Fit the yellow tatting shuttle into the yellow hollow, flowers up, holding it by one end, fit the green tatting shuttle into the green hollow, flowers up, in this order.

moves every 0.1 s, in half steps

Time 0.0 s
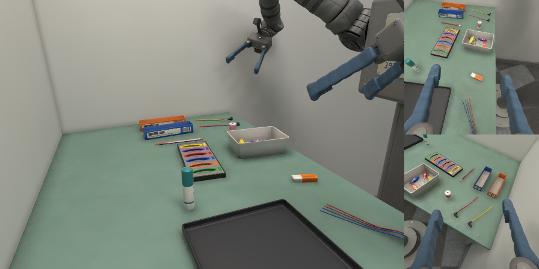C520 R540530546440561449423472557124e559445512 L567526385468565569593510534124e635538298

hold
L495506509500502500500
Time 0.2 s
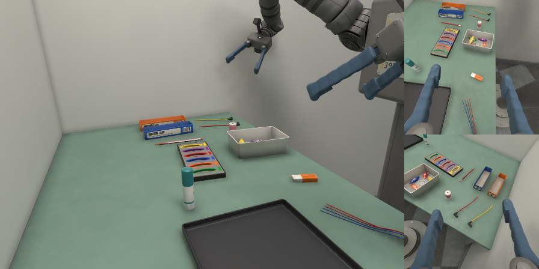C520 R540530546440561449423472558124e559445512 L567526385468565569593510534124e635538298

L487514523500504500460
L476524544502508501460
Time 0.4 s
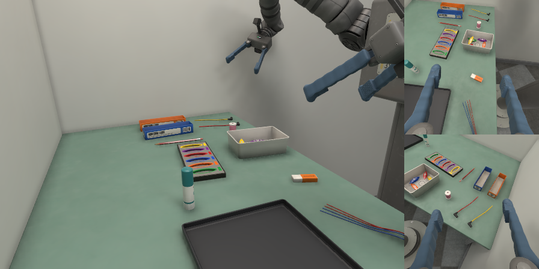C520 R540530546440561449423472558124e559445512 L566527388469565570594510533115e634539299

L468532561502510501460
L460540575502512501460
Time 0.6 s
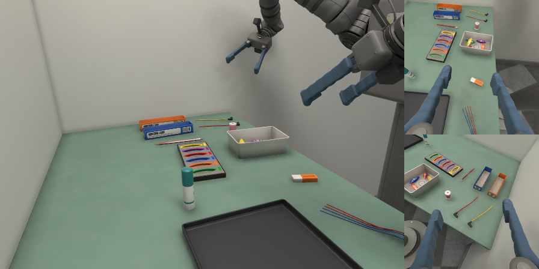C520 R540530546440561449423472558124e559445511 L564530392470564571595510530083e630541301

L454546586502514501460
L452552592502516501460e431536563
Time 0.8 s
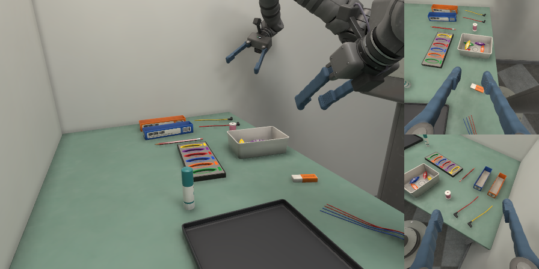C520 R540530546440561449423472558124e559445511 L559534400474564572596510526044e623543306

L449552595500516503481e433536567
L449552595500516503500e436532570
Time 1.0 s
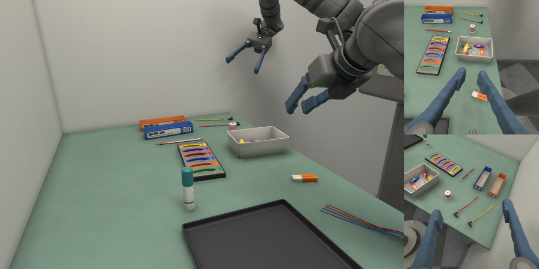C520 R540530546440561449423472558124e559445511 L554540410478564574597511520025e617546312

L448552594500516503500
L448552594502516501500
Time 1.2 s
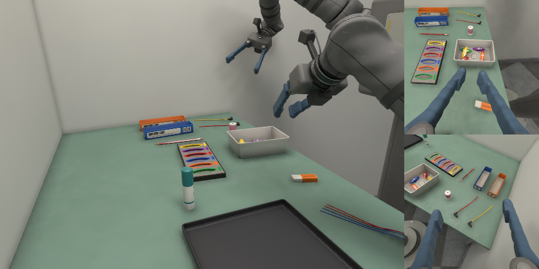C520 R540530546440561449423472558124e559445511 L549544419482563575598511514025e611549318

L448554594503514502500
L451552593503514502500
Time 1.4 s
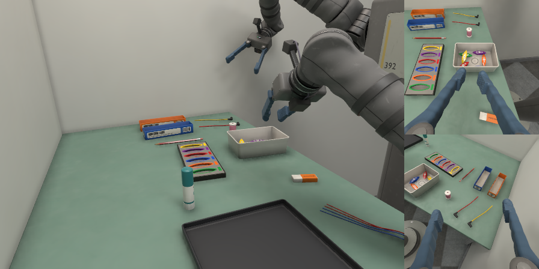C520 R540530546440561449423472558124e559445511 L545549428486563577599511509025e606550325

L451552593502514504500e453518577
L453548587500514503500e456512577
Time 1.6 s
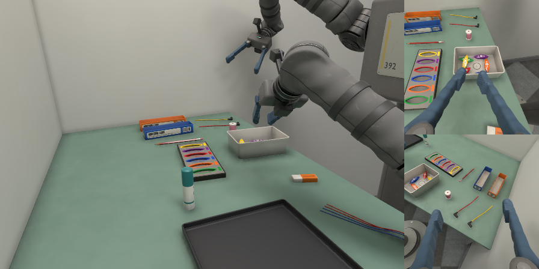C520 R540530546440561449423472558124e559445511 L540554436489562578599512504025e601551332

L456546580502512501500
L463538567502510501500
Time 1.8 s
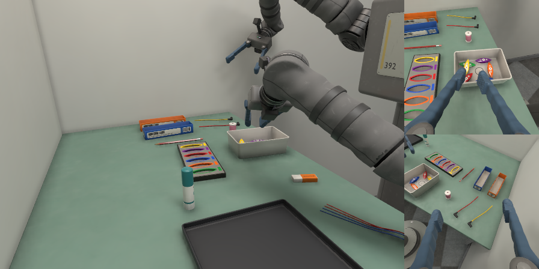C520 R540530546440561449423472558124e559445511 L536558443493562578599512500025e597552339

L469532557502508501500
L476524544500508503500
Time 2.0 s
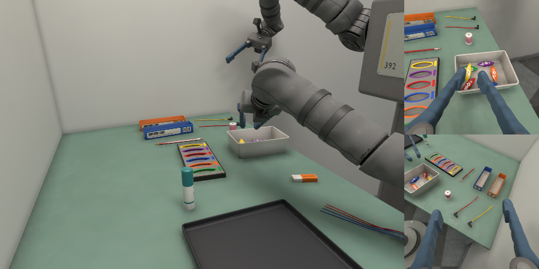C520 R540530546440561449423472558124e559445511 L534560447494562579599512498025e595552344

L479520534
L487514523
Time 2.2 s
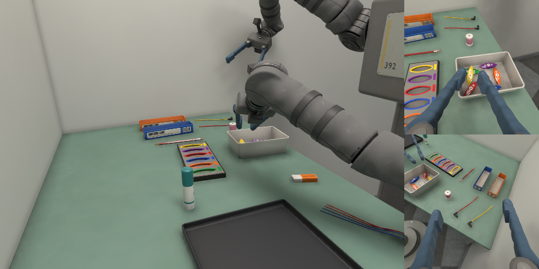C520 R540530546440561449423472558124e559445511 L532563451496562579599513496025e593552347

L494506511500500500500
hold
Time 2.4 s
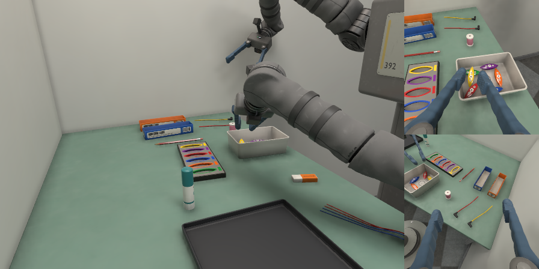C520 R540530546440561449423472557124e559445511 L532563452496562579599513495025e592552348

L498500499
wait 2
L500502510
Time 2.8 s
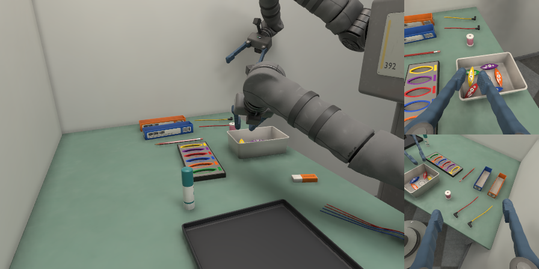C520 R540530546440561449423472557124e559445512 L532563452496562579599513495025e592552348

L499506524
L500512543501498498500
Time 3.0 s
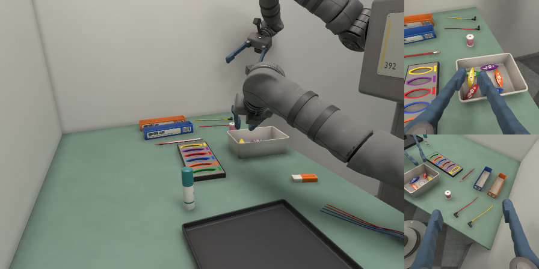C520 R540530546440561449423472557124e559445512 L531563454496562579599513496025e592552349

L499516557500496497500e496516545
L501524564501494496500
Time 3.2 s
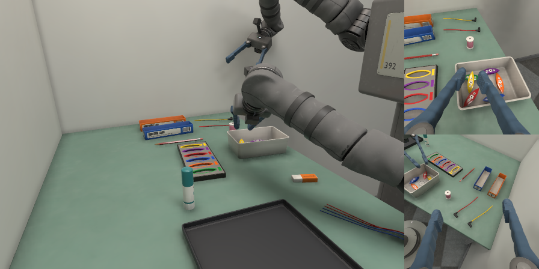C520 R540529546440561449423472557124e559445512 L531565459496561579599512496025e591553353

L501532561
L500540543501496498500
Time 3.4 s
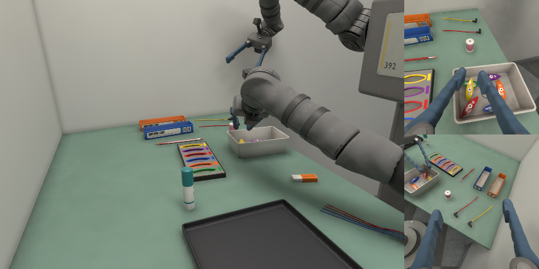C520 R540530546440561449423472558124e559445511 L532567464495561579599510498025e591555358

L500548523
L499550507500498500500
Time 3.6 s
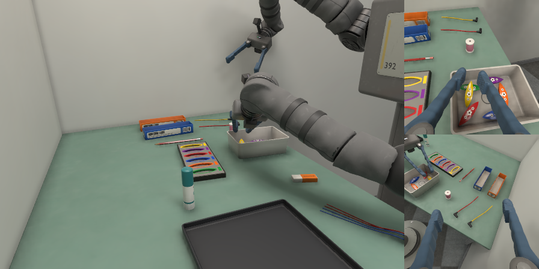C520 R540530546440561449423472558124e559445511 L532571467495561579600510499025e592556360

L499546502
L500536500
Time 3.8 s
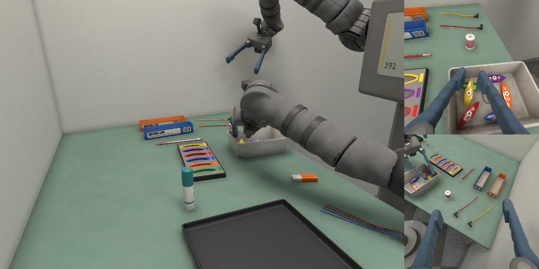C520 R540530546440561449423472557124e559445512 L531576467495561579600510499025e593558360

L500528500
L500518500
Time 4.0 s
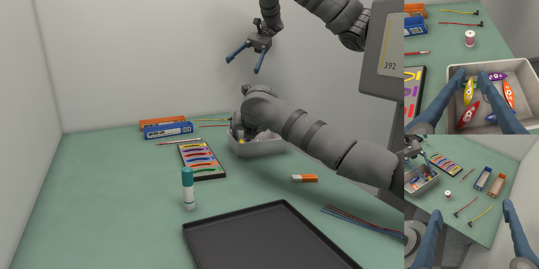C520 R540530546440561449423472557124e559445512 L531579467494561579599510499025e594559361

hold
L500502500
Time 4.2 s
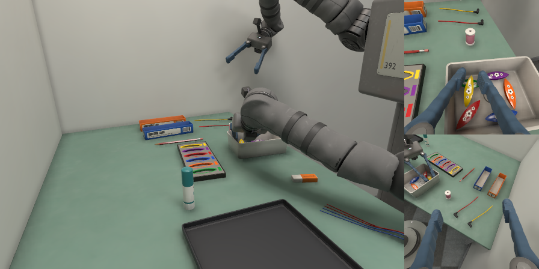C520 R540530546440561449423472558124e559445512 L531580467494561579599510499025e595559361

L500500500500500500475
hold
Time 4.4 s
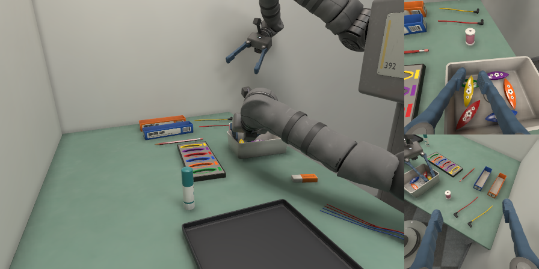C520 R540530546440561449423472558124e559445512 L531580467494561579599510499025e595559361

hold
hold
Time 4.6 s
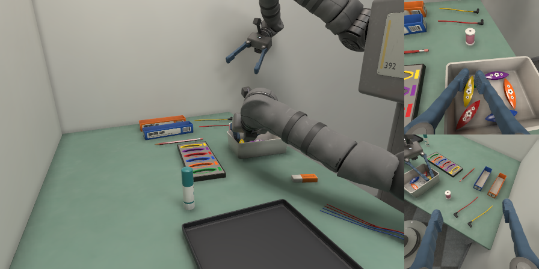C520 R540530546440561449423472558124e559445512 L531580467494561579599510499011e595559361

hold
hold
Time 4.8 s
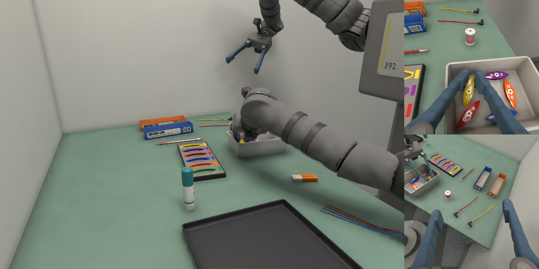C520 R540530546440561449423472558124e559445512 L531580467494561579599510499011e595559361

L500480500
L500456500
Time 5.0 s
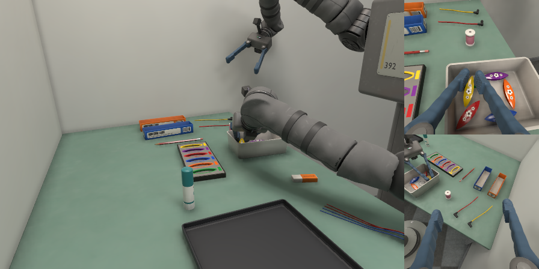C520 R540530546440561449423472558124e559445512 L531579468494561579599510499011e594559361

L498428499e480474497
L496416499500498500500e476470499
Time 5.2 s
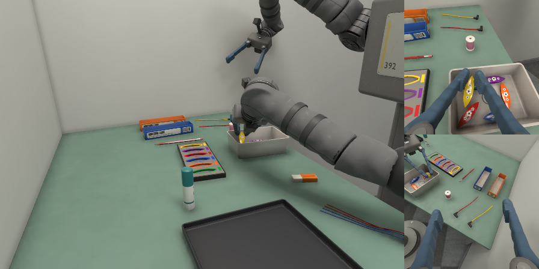C520 R540530546440561449423472557124e559445512 L531571467494561579599510500011e593557360

L487424500501488498500
L480446500504474495500
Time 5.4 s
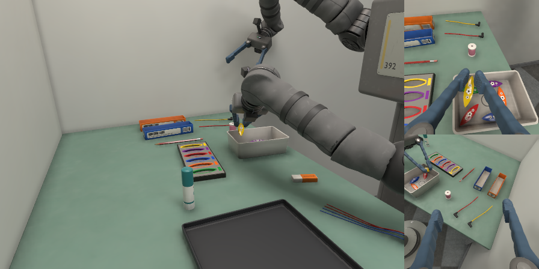C520 R540530546440561449423472557124e559445512 L530564467491561579599510504011e591554360

L471472498505464494500
L467488497505460494500
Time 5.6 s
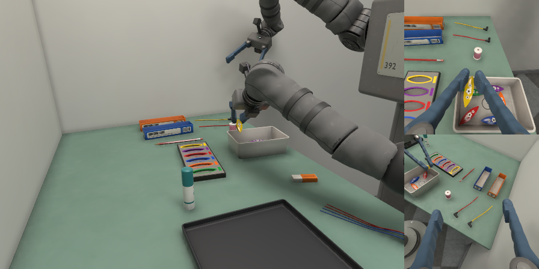C520 R540530546440561449423472557124e559445512 L527562467483560578599507516011e591555360

L463498499505458494500
L463500499503456492500
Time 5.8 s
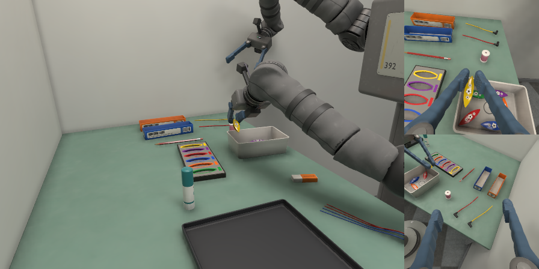C520 R540530546440561449423472557124e559445512 L524562467475560576596504529011e592557361

L464500497503456492500
L464500497503456492500e504506508
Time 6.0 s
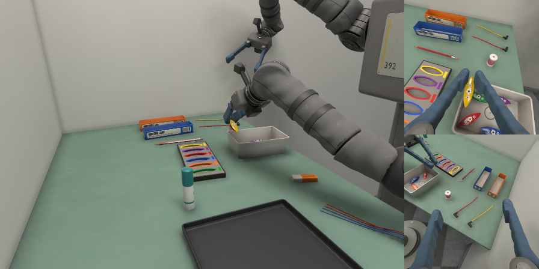C520 R540530546440561449423472558124e559445512 L521562467466560573591501542011e593558363

L464500497505456494500e497496500
L464500497505458494500e491490498
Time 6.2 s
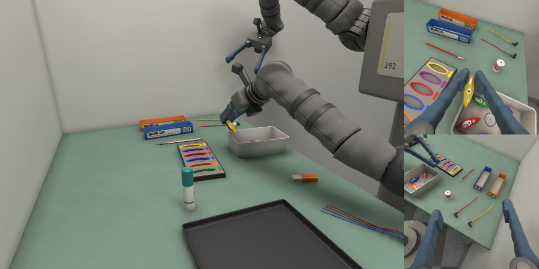C520 R540530546440561449423472558124e559445512 L518562467459560569586500551011e593558363

L465502496505458494500e487484500
L464502497503458492500e470460490
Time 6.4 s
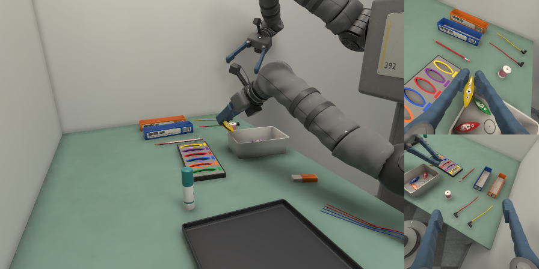C520 R540530546440561449423472558124e559445512 L514562466450560563577496564011e592557363

L466502499503456492500e444416467
L464500497503456492500e425368457
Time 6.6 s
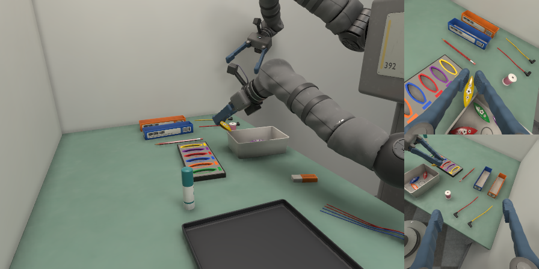C520 R540530546440561449423472557124e559445511 L512562467445560558570495572011e588551361

L466502494503458492500e418336465
L466502492505458491500e427326489
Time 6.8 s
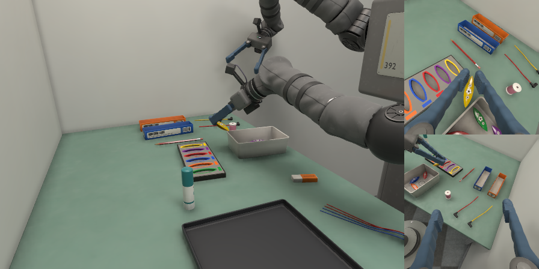C520 R540530546440561449423472558124e559445511 L508563466437561549556492582011e580537357

L465504490505458491500e441338518
L465502490505456491500e457366543
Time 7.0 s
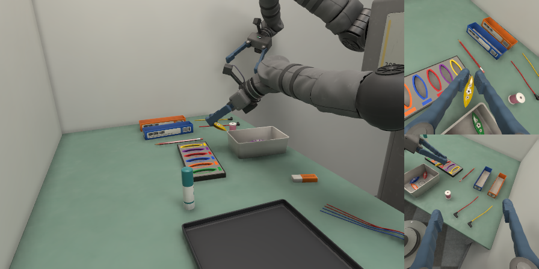C520 R540530546440561449423472558124e559445511 L505563465433561541545490589011e575522358

L463502492505456491500e472402556
L466500494505456491500e481432564
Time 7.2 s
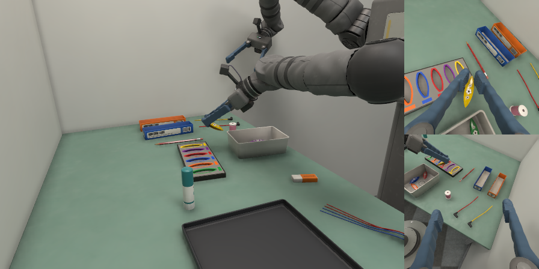C520 R540530546440561449423472558124e559445511 L502563465430562535535488593011e572512363

L468502496505456491500e486448567
L468502496503456492500e491454571
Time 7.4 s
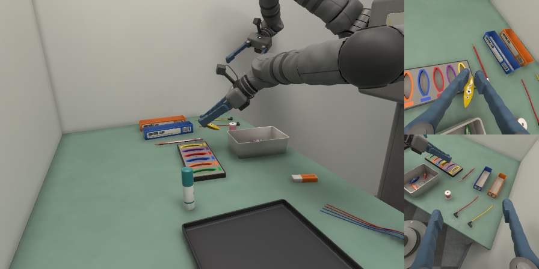C520 R540530546440561449423472558124e559445511 L498563464427564524518485597011e570507369

L468502496503458492500e494456576
L468500496503458492500e499460577
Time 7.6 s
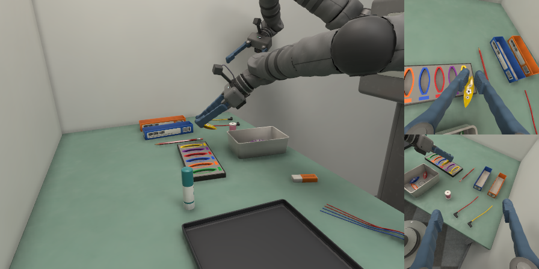C520 R540530546440561449423472558124e559445511 L495563464426566515505483598011e570504375

L469500494503458492500e502464580
L469504494503458492500e506470580
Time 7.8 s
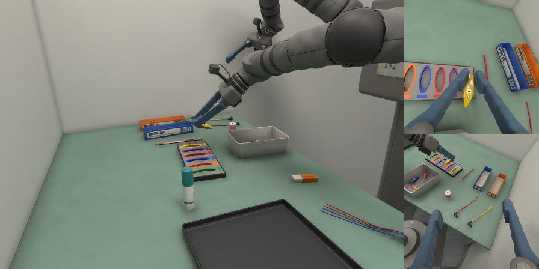C520 R540530546440561449423472558124e559445511 L493564463426567508495483598011e570500382

L468514496502466494500e508484575
L467526497502474497500e510508566
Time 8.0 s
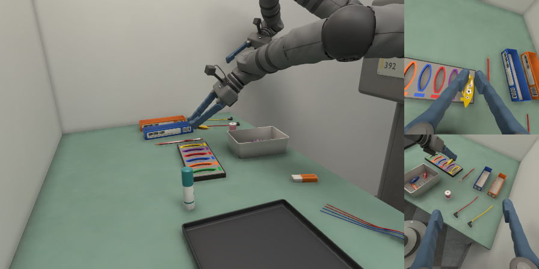C520 R540530546440561449423472558124e559445511 L489565463427569498481482596011e571498389

L466538499501484498500
L468546498
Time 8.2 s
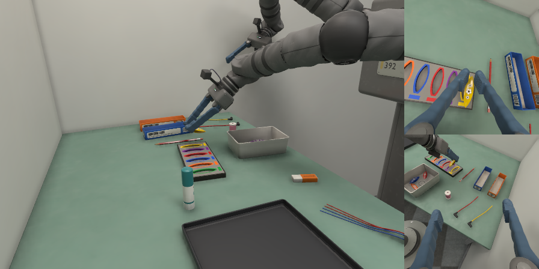C520 R540530546440561449423472558124e559445511 L487567463428569496476482595011e572500395

L474542498
L483532499
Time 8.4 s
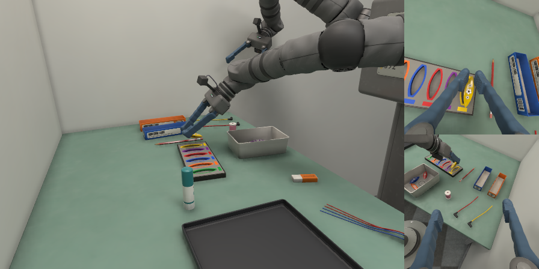C520 R540530546440561449423472558124e559445511 L484572463428569495475482595011e572504397

L490518500
hold
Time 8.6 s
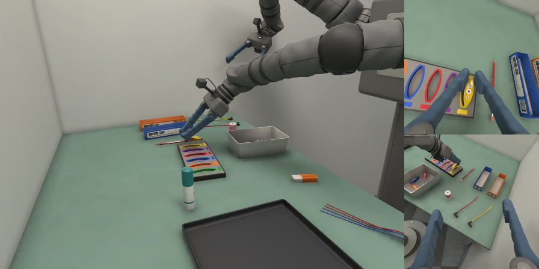C520 R540530546440561449423472558124e559445511 L483574463428569495476481595011e572506398

hold
hold
L498510499
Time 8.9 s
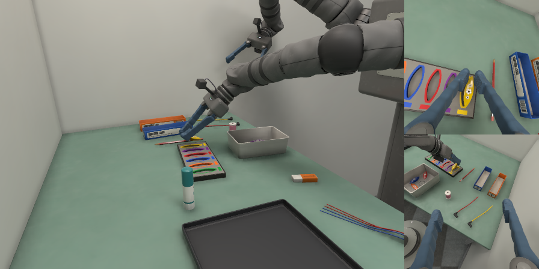C520 R540530546440561449423472557124e559445512 L483574463428569495476481595011e573506398

L498520499
L500526500
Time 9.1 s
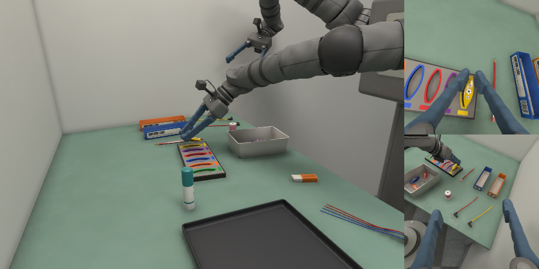C520 R540530546440561449423472557124e559445512 L483576462428569495476481595011e573507398

L500524500
L500520500
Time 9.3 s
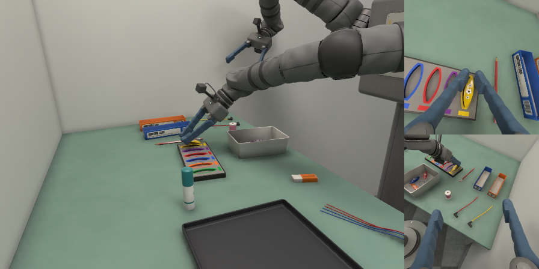C520 R540530546440561449423472558124e559445512 L483578463428569495476481595011e573509398

L500516500500500500510
L500508500500500500509
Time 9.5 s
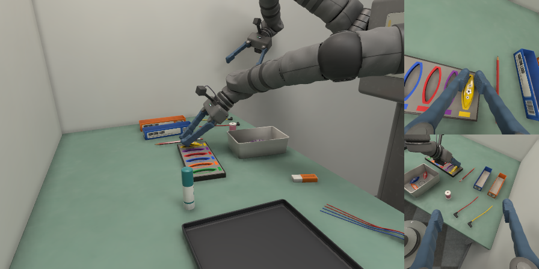C520 R540530546440561449423472558124e559445512 L483579463428569495476481595011e573510399

hold
hold
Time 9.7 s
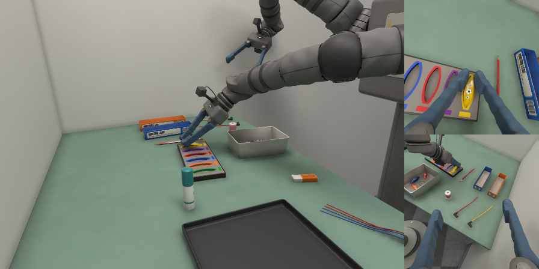C520 R540530546440561449423472558124e559445512 L483580463428569495476482595013e573510399

hold
hold
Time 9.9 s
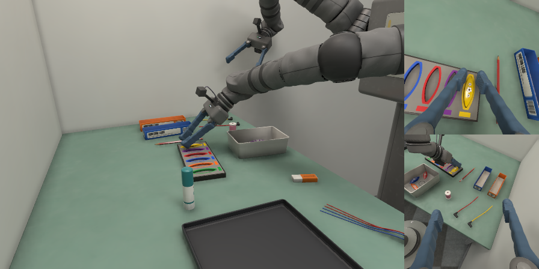C520 R540530546440561449423472557124e559445512 L483580463428569495476482595020e573510399

hold
hold
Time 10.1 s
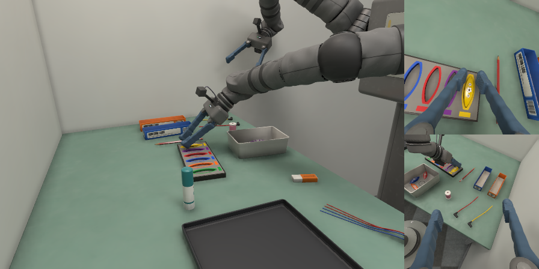C520 R540530546440561449423472557124e559445512 L483580463428569495476482595020e573510399

hold
hold
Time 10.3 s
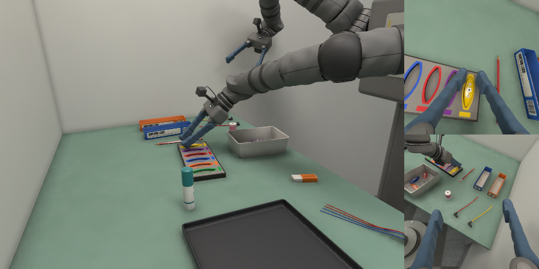C520 R540530546440561449423472557124e559445512 L483580463428569495476481595020e573510399

L504480501
L510458500500500500505
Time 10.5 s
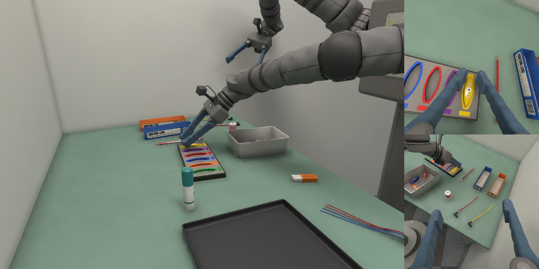C520 R540530546440561449423472557124e559445512 L483579463428569495476482595020e573510399

L518430499
L530418500
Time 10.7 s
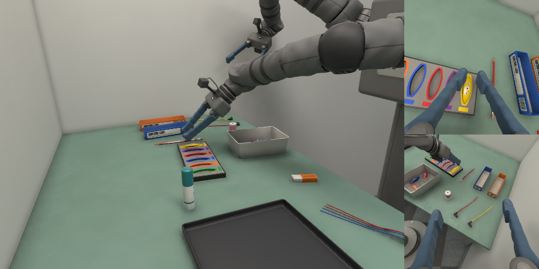C520 R540530546440561449423472557124e559445512 L485571463428569495476481595020e572505396

L560426498499502494500
L591448500499504492500
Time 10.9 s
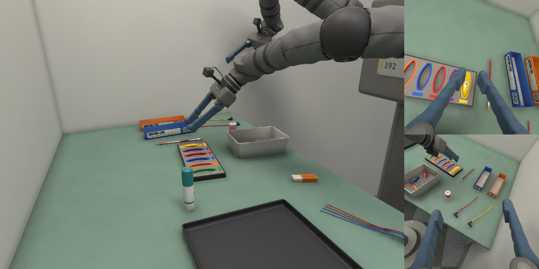C520 R540530546440561449423472557124e560445512 L491565463429570496477482595025e571499393

L616476496497506490500
L626496497499506489500
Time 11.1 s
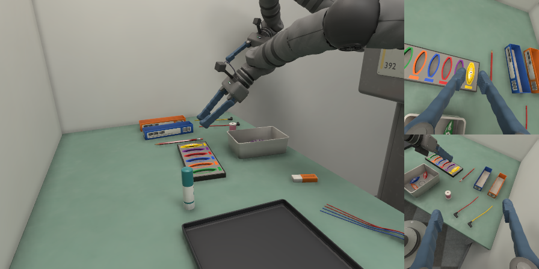C520 R540530546440561449423472557124e560445512 L502563462430572497478483596025e571493389

L628506498497506488500
L626508497497504488500
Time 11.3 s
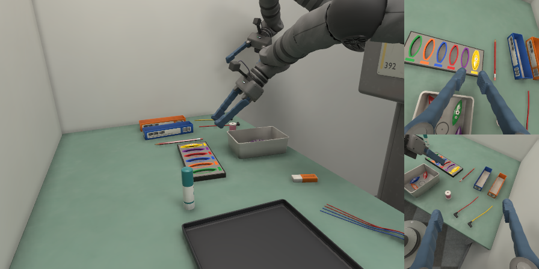C520 R540530546440561449423472557124e560445512 L510563462432573498479483596025e570490385

L620506499499504489500
L610506499499504489500
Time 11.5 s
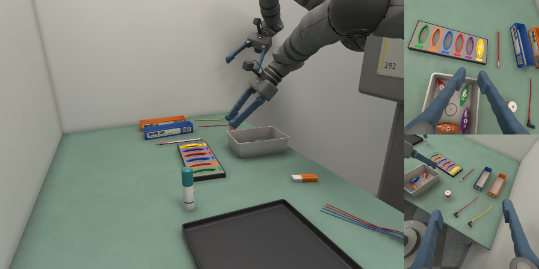C520 R540530546440561449423472557124e560445512 L524564462435576499480485597025e571487384

L592506498497504490500
L578506500496504492500
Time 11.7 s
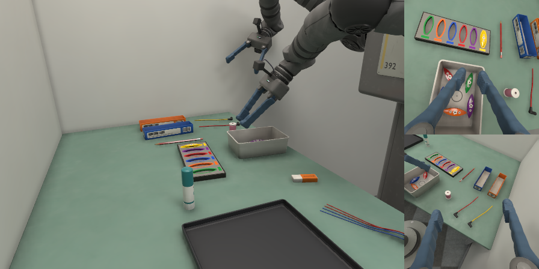C520 R540530546440561449423472557124e559445512 L532564461437577499481486597025e571486383

L561504499498502493500
L546504500
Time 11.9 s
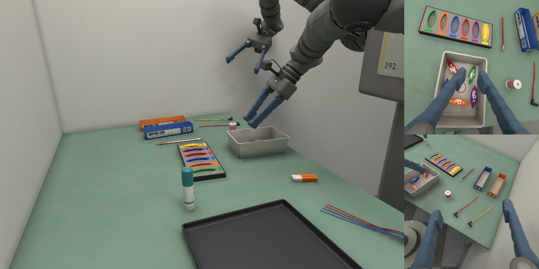C520 R540530546440561449423472557124e560445512 L537564461438578499482486597025e571485384

L526502500
hold
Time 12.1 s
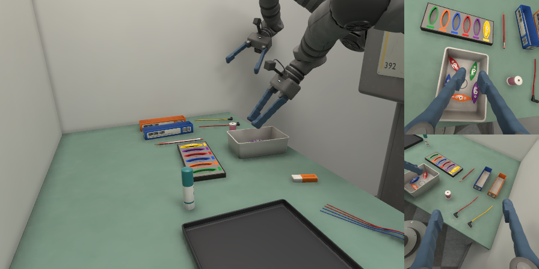C520 R540530546440561449423472557124e559445512 L540565461438579499482487597025e571484384

hold
hold
L486504505499506507500
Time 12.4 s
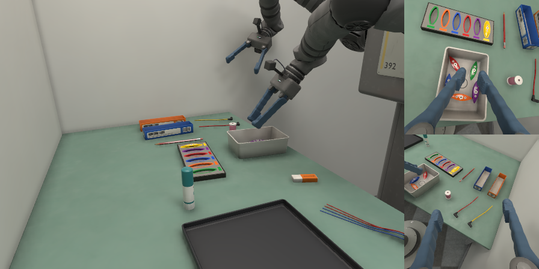C520 R540530546440561449423472557124e559445512 L540565461439579499482487597025e571484384

L470508507499510514500
L451512511499514524500
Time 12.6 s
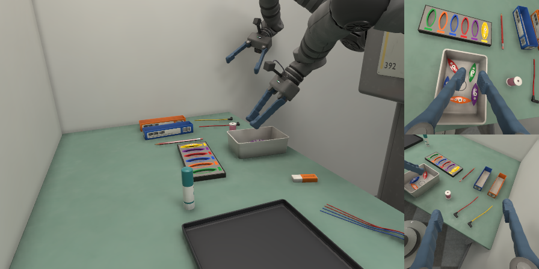C520 R540530546440561449423472558124e559445512 L537565462436576501485487598025e571485384

L445514513498518529500
L455530513497514523500
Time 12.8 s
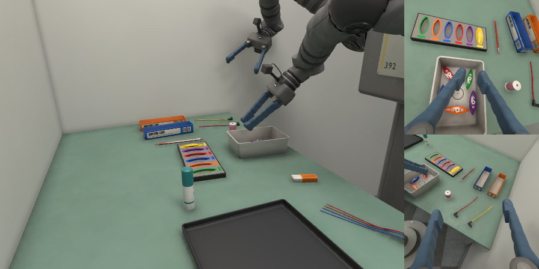C520 R540530546440561449423472558124e559445512 L532567463429571504491486599025e571486385

L471546508498510516500e500518520
L486558505e502512527
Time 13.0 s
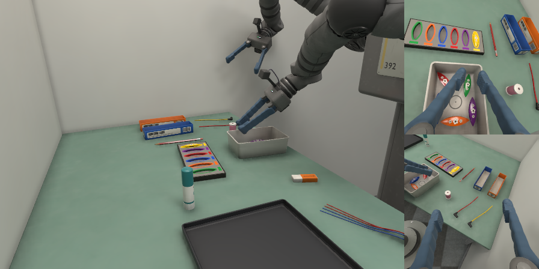C520 R540530546440561449423472558124e559445511 L529570464426567505495487599025e571488387

L494556501e502508527
L498548499e503508522
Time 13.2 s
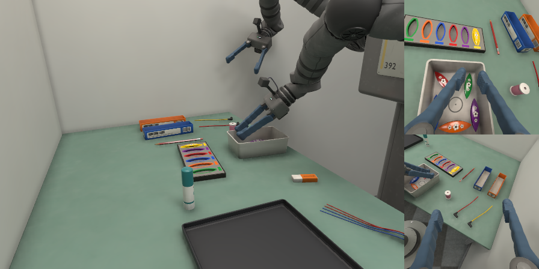C520 R540530546440561449423472558124e559445511 L528576464425565506496487599025e571489390

L501540498e502508517
L500530500e500506513
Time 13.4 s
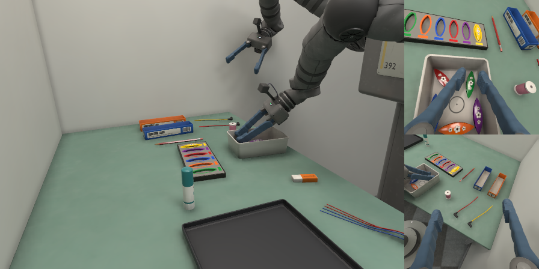C520 R540530546440561449423472558124e559445511 L528579464425565506496487599025e571490392

L501520498e501506508
L501510498e500502503
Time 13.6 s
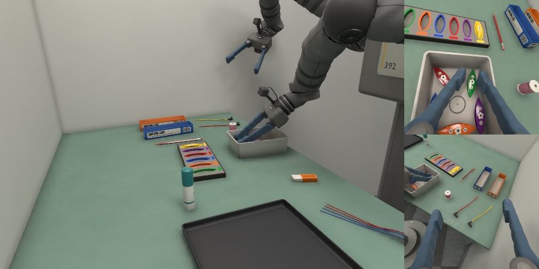C520 R540530546440561449423472558124e559445511 L528582464425565506496487599025e571490393

L501504493e500498497
L501502493e500494497
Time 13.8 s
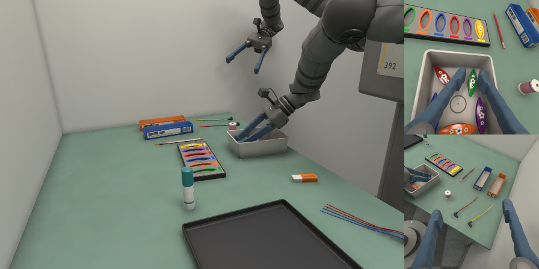C520 R540530546440561449423472558124e559445512 L529582464425565506496487599025e571490393

L501500493496500499500
L501502498486500499500
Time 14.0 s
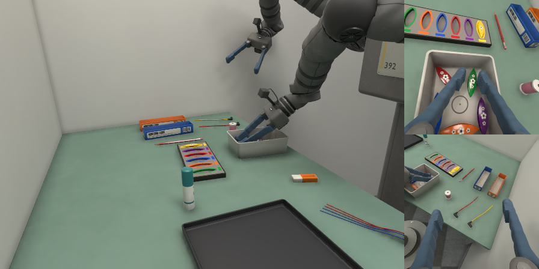C520 R540530546440561449423472557124e559445512 L529582463425566506496487599025e572490393

L500502503476500499500e507498536
L502502504480500500500
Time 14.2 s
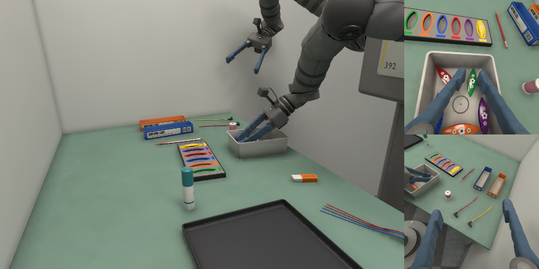C520 R540530546440561449423472558124e559445512 L529583463425566501497494600025e572489396

L500502503
hold
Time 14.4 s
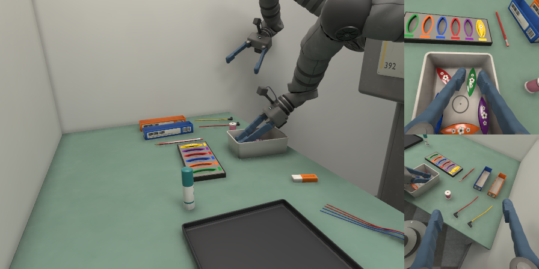C520 R540530546440561449423472558124e559445511 L529583463425566498497498600025e573489398

L500500500500500500475
hold
hold
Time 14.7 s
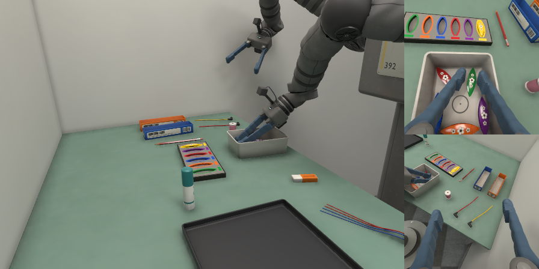C520 R540530546440561449423472557124e559445512 L529583463425566498497499600025e573489398

hold
hold
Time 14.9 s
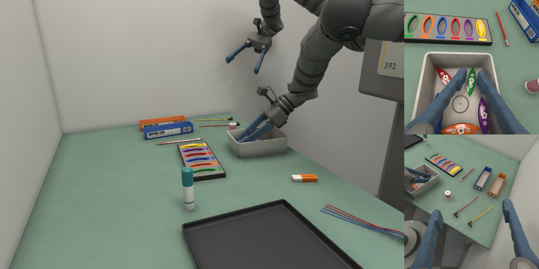C520 R540530546440561449423472557124e559445512 L529583463425566498497498600017e573489398

hold
hold
hold
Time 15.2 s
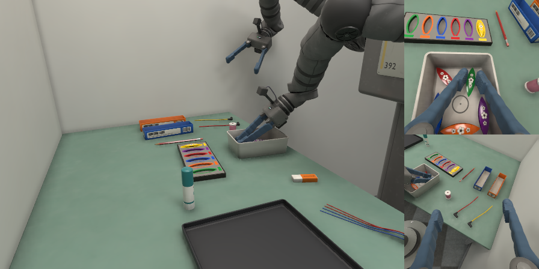C520 R540530546440561449423472557124e559445512 L529583463425566498497498600016e573489398

L500480500
L500458500
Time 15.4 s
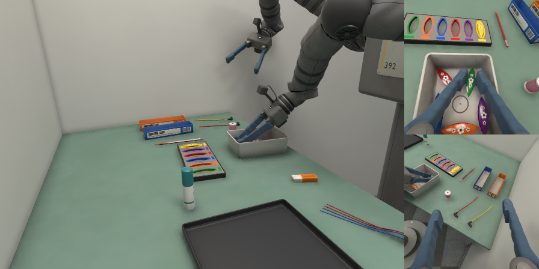C520 R540530546440561449423472558124e559445512 L529581463425566499497498600016e573489398

L498430499
L495416494
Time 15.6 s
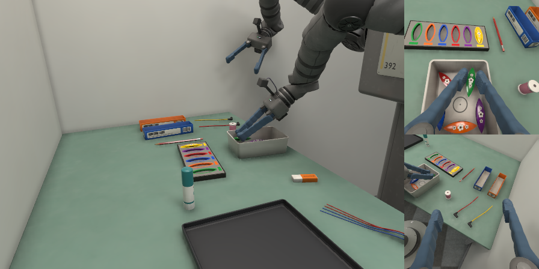C520 R540530546440561449423472557124e559445512 L529574463425566499497498600016e573485396

L479416471500496500500
L460428447499492502500
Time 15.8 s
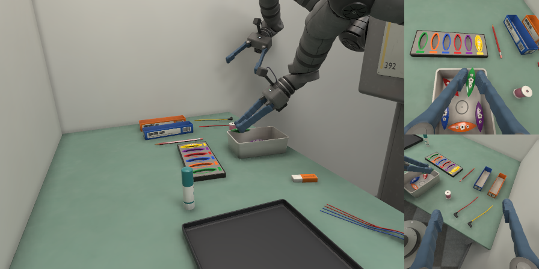C520 R540530546440561449423472558124e559445512 L527566460425566498495498600016e573479393

L443456420499486502500
L434484406499484502500
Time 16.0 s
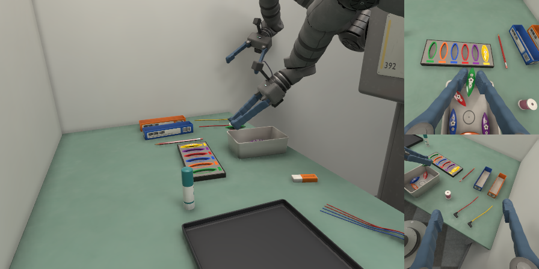C520 R540530546440561449423472557124e559445512 L521563453425566494491499600016e573476387

L430500398499484502500
L427504395498484503500
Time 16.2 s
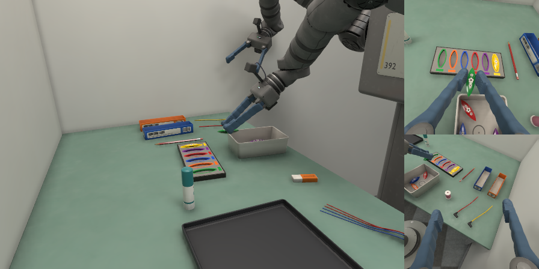C520 R540530546440561449423472557124e560445512 L516563446425566491487499599016e573476381

L428504397499484502500
L432506402499484502500
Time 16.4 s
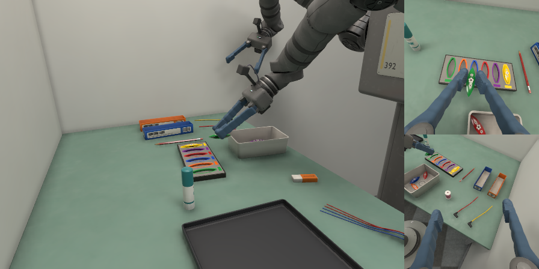C520 R540530546440561449423472557124e560445512 L510563437425565487482499598016e572477375

L440518411499486502500e499514456
L451530426499490502500
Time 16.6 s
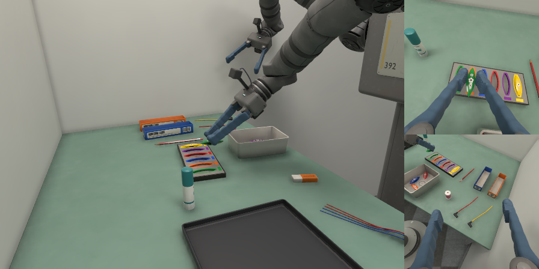C520 R540529546440561449423472557124e560445512 L503565426426565483477500597016e572478371

L463542446
L475546463
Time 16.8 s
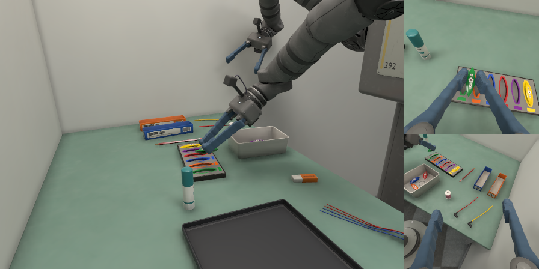C520 R540530546440561449423472558124e560445512 L499569422426565481475500597016e572481368

L483540477
L489532484
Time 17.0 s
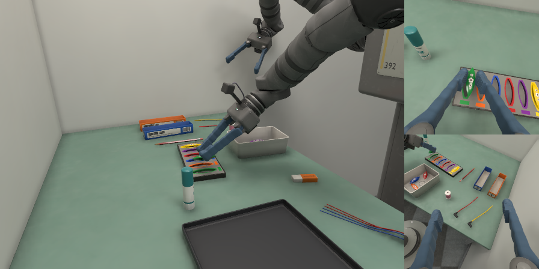C520 R540530546440561449423472558124e559445512 L498573420426564481476500597016e571484367

hold
L498508496
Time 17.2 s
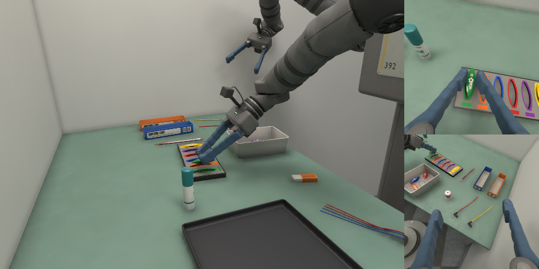C520 R540530546440561449423472558124e559445512 L497574419426564481475500597016e571486366

hold
hold
L500512500
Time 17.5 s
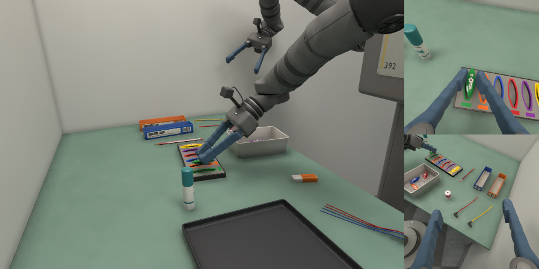C520 R540530546440561449423472557124e559445512 L497574419426564481475500597016e571486366

L500522500
L500528500
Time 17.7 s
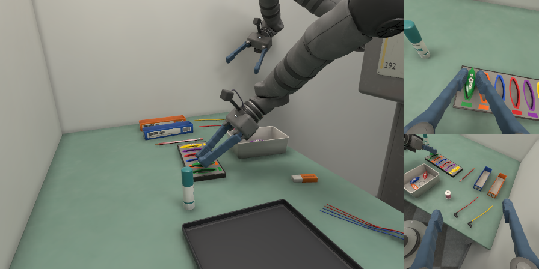C520 R540530546440561449423472557124e559445512 L497577419426564481476500597016e571487367

L499524502
L502520501
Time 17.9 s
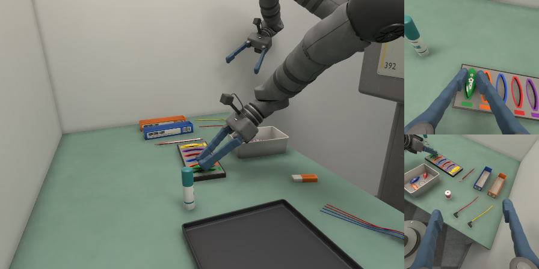C520 R540530546440561449423472557124e559445512 L497579419426564481475500597016e571489367

L500514500500500500510
L500508500500502500509
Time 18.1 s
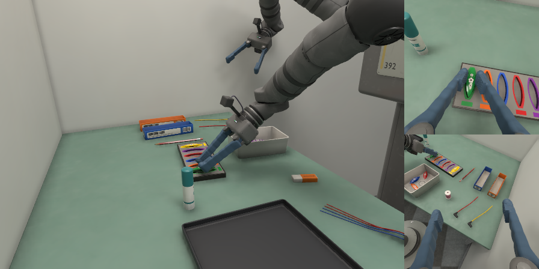C520 R540530546440561449423472558124e559445512 L497580419426564481476500597017e571490367

L500504500
hold
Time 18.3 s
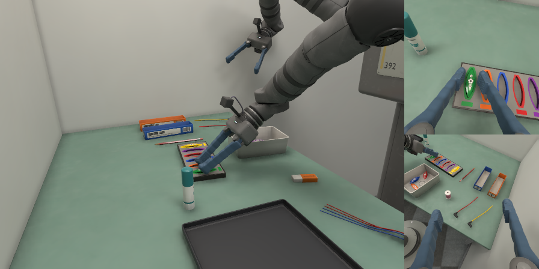C520 R540530546440561449423472557124e559445512 L497580419426564482476500597026e571490367

hold
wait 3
L500480500
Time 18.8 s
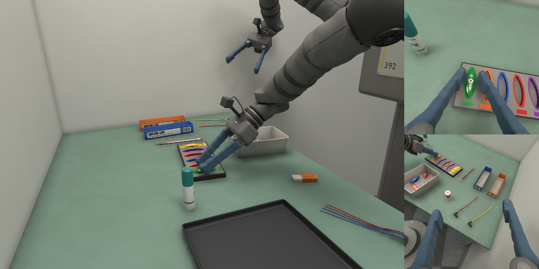C520 R540530546440561449423472557124e559445512 L497580419426564482476500597025e571490367

L500458500
L503432500e508446493
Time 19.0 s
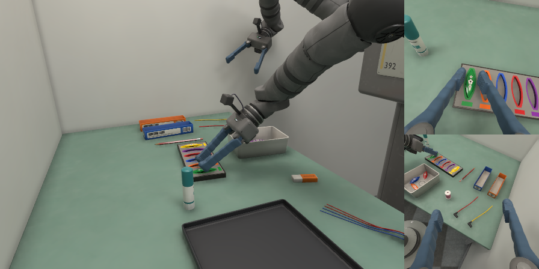C520 R540530546440561449423472557124e559445512 L498577419426564482476500597025e571488366

L510418497500500500540
L526412492498500499540
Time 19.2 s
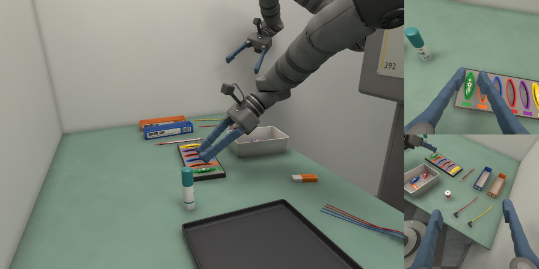C520 R540530546440561449423472557124e559445512 L498572419426564482476500597025e572482365

L543416487498498499540
L554430486500498500540
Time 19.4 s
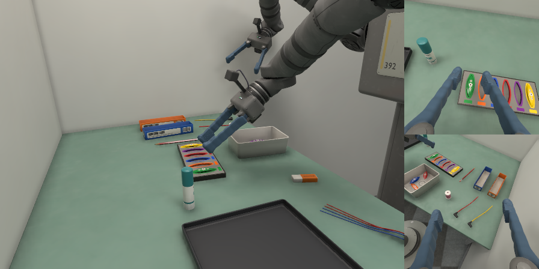C520 R540530546440561449423472557124e560445512 L502562418426564482476500597054e574476363

L555448487500500500540
L548462487500500500535
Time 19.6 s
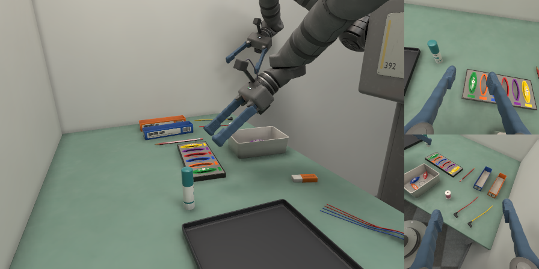C520 R540530546440561449423472557124e559445512 L507557417426564482476500597067e575471360

L539472489
L523482493
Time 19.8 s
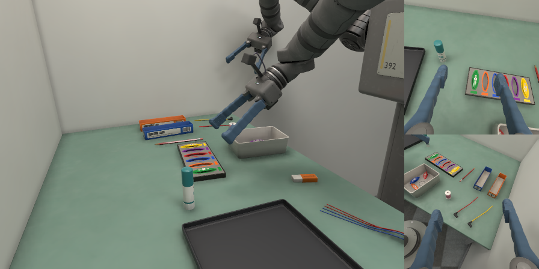C520 R540530546440561449423472557124e559445512 L511554416425564482476500597100e577468359

hold
hold
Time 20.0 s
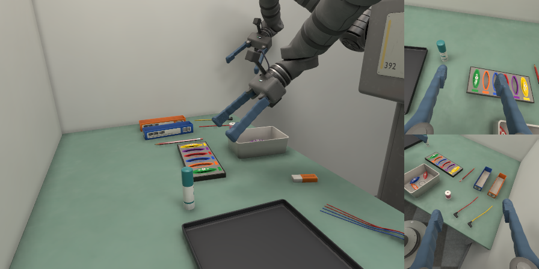C520 R540530546440561449423472557124e560445512 L512553415426564482476500597100e577466358

hold
hold
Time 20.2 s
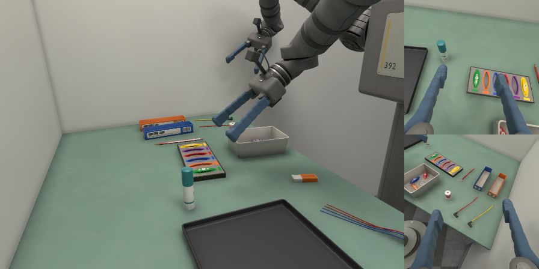C520 R540530546440561449423472558124e559445512 L512553415426564482476500597100e577466358

hold
hold
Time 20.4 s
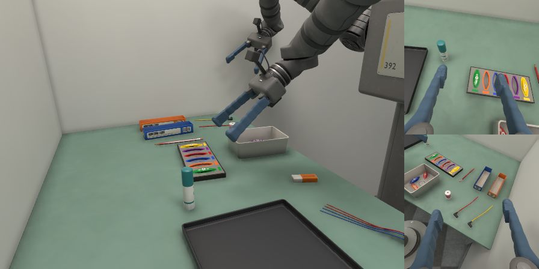C520 R540530546440561449423472558124e559445512 L512553415426564482476500597100e577466358

hold
hold
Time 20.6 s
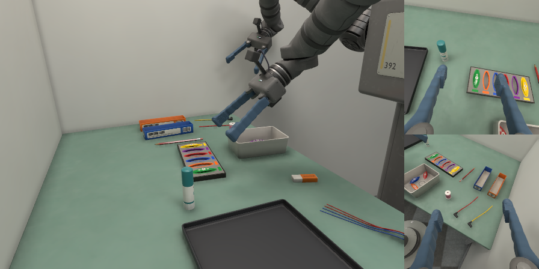C520 R540530546440561449423472558124e559445512 L512553415426564482476500597100e577466358

hold
hold
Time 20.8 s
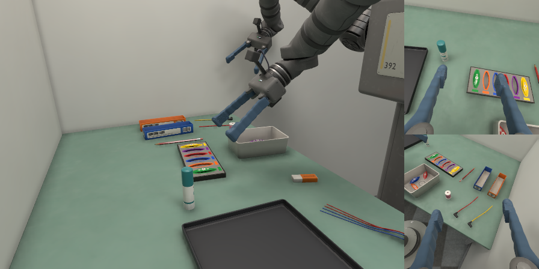C520 R540530546440561449423472558124e559445512 L512553415426564482476500597100e577466358

done
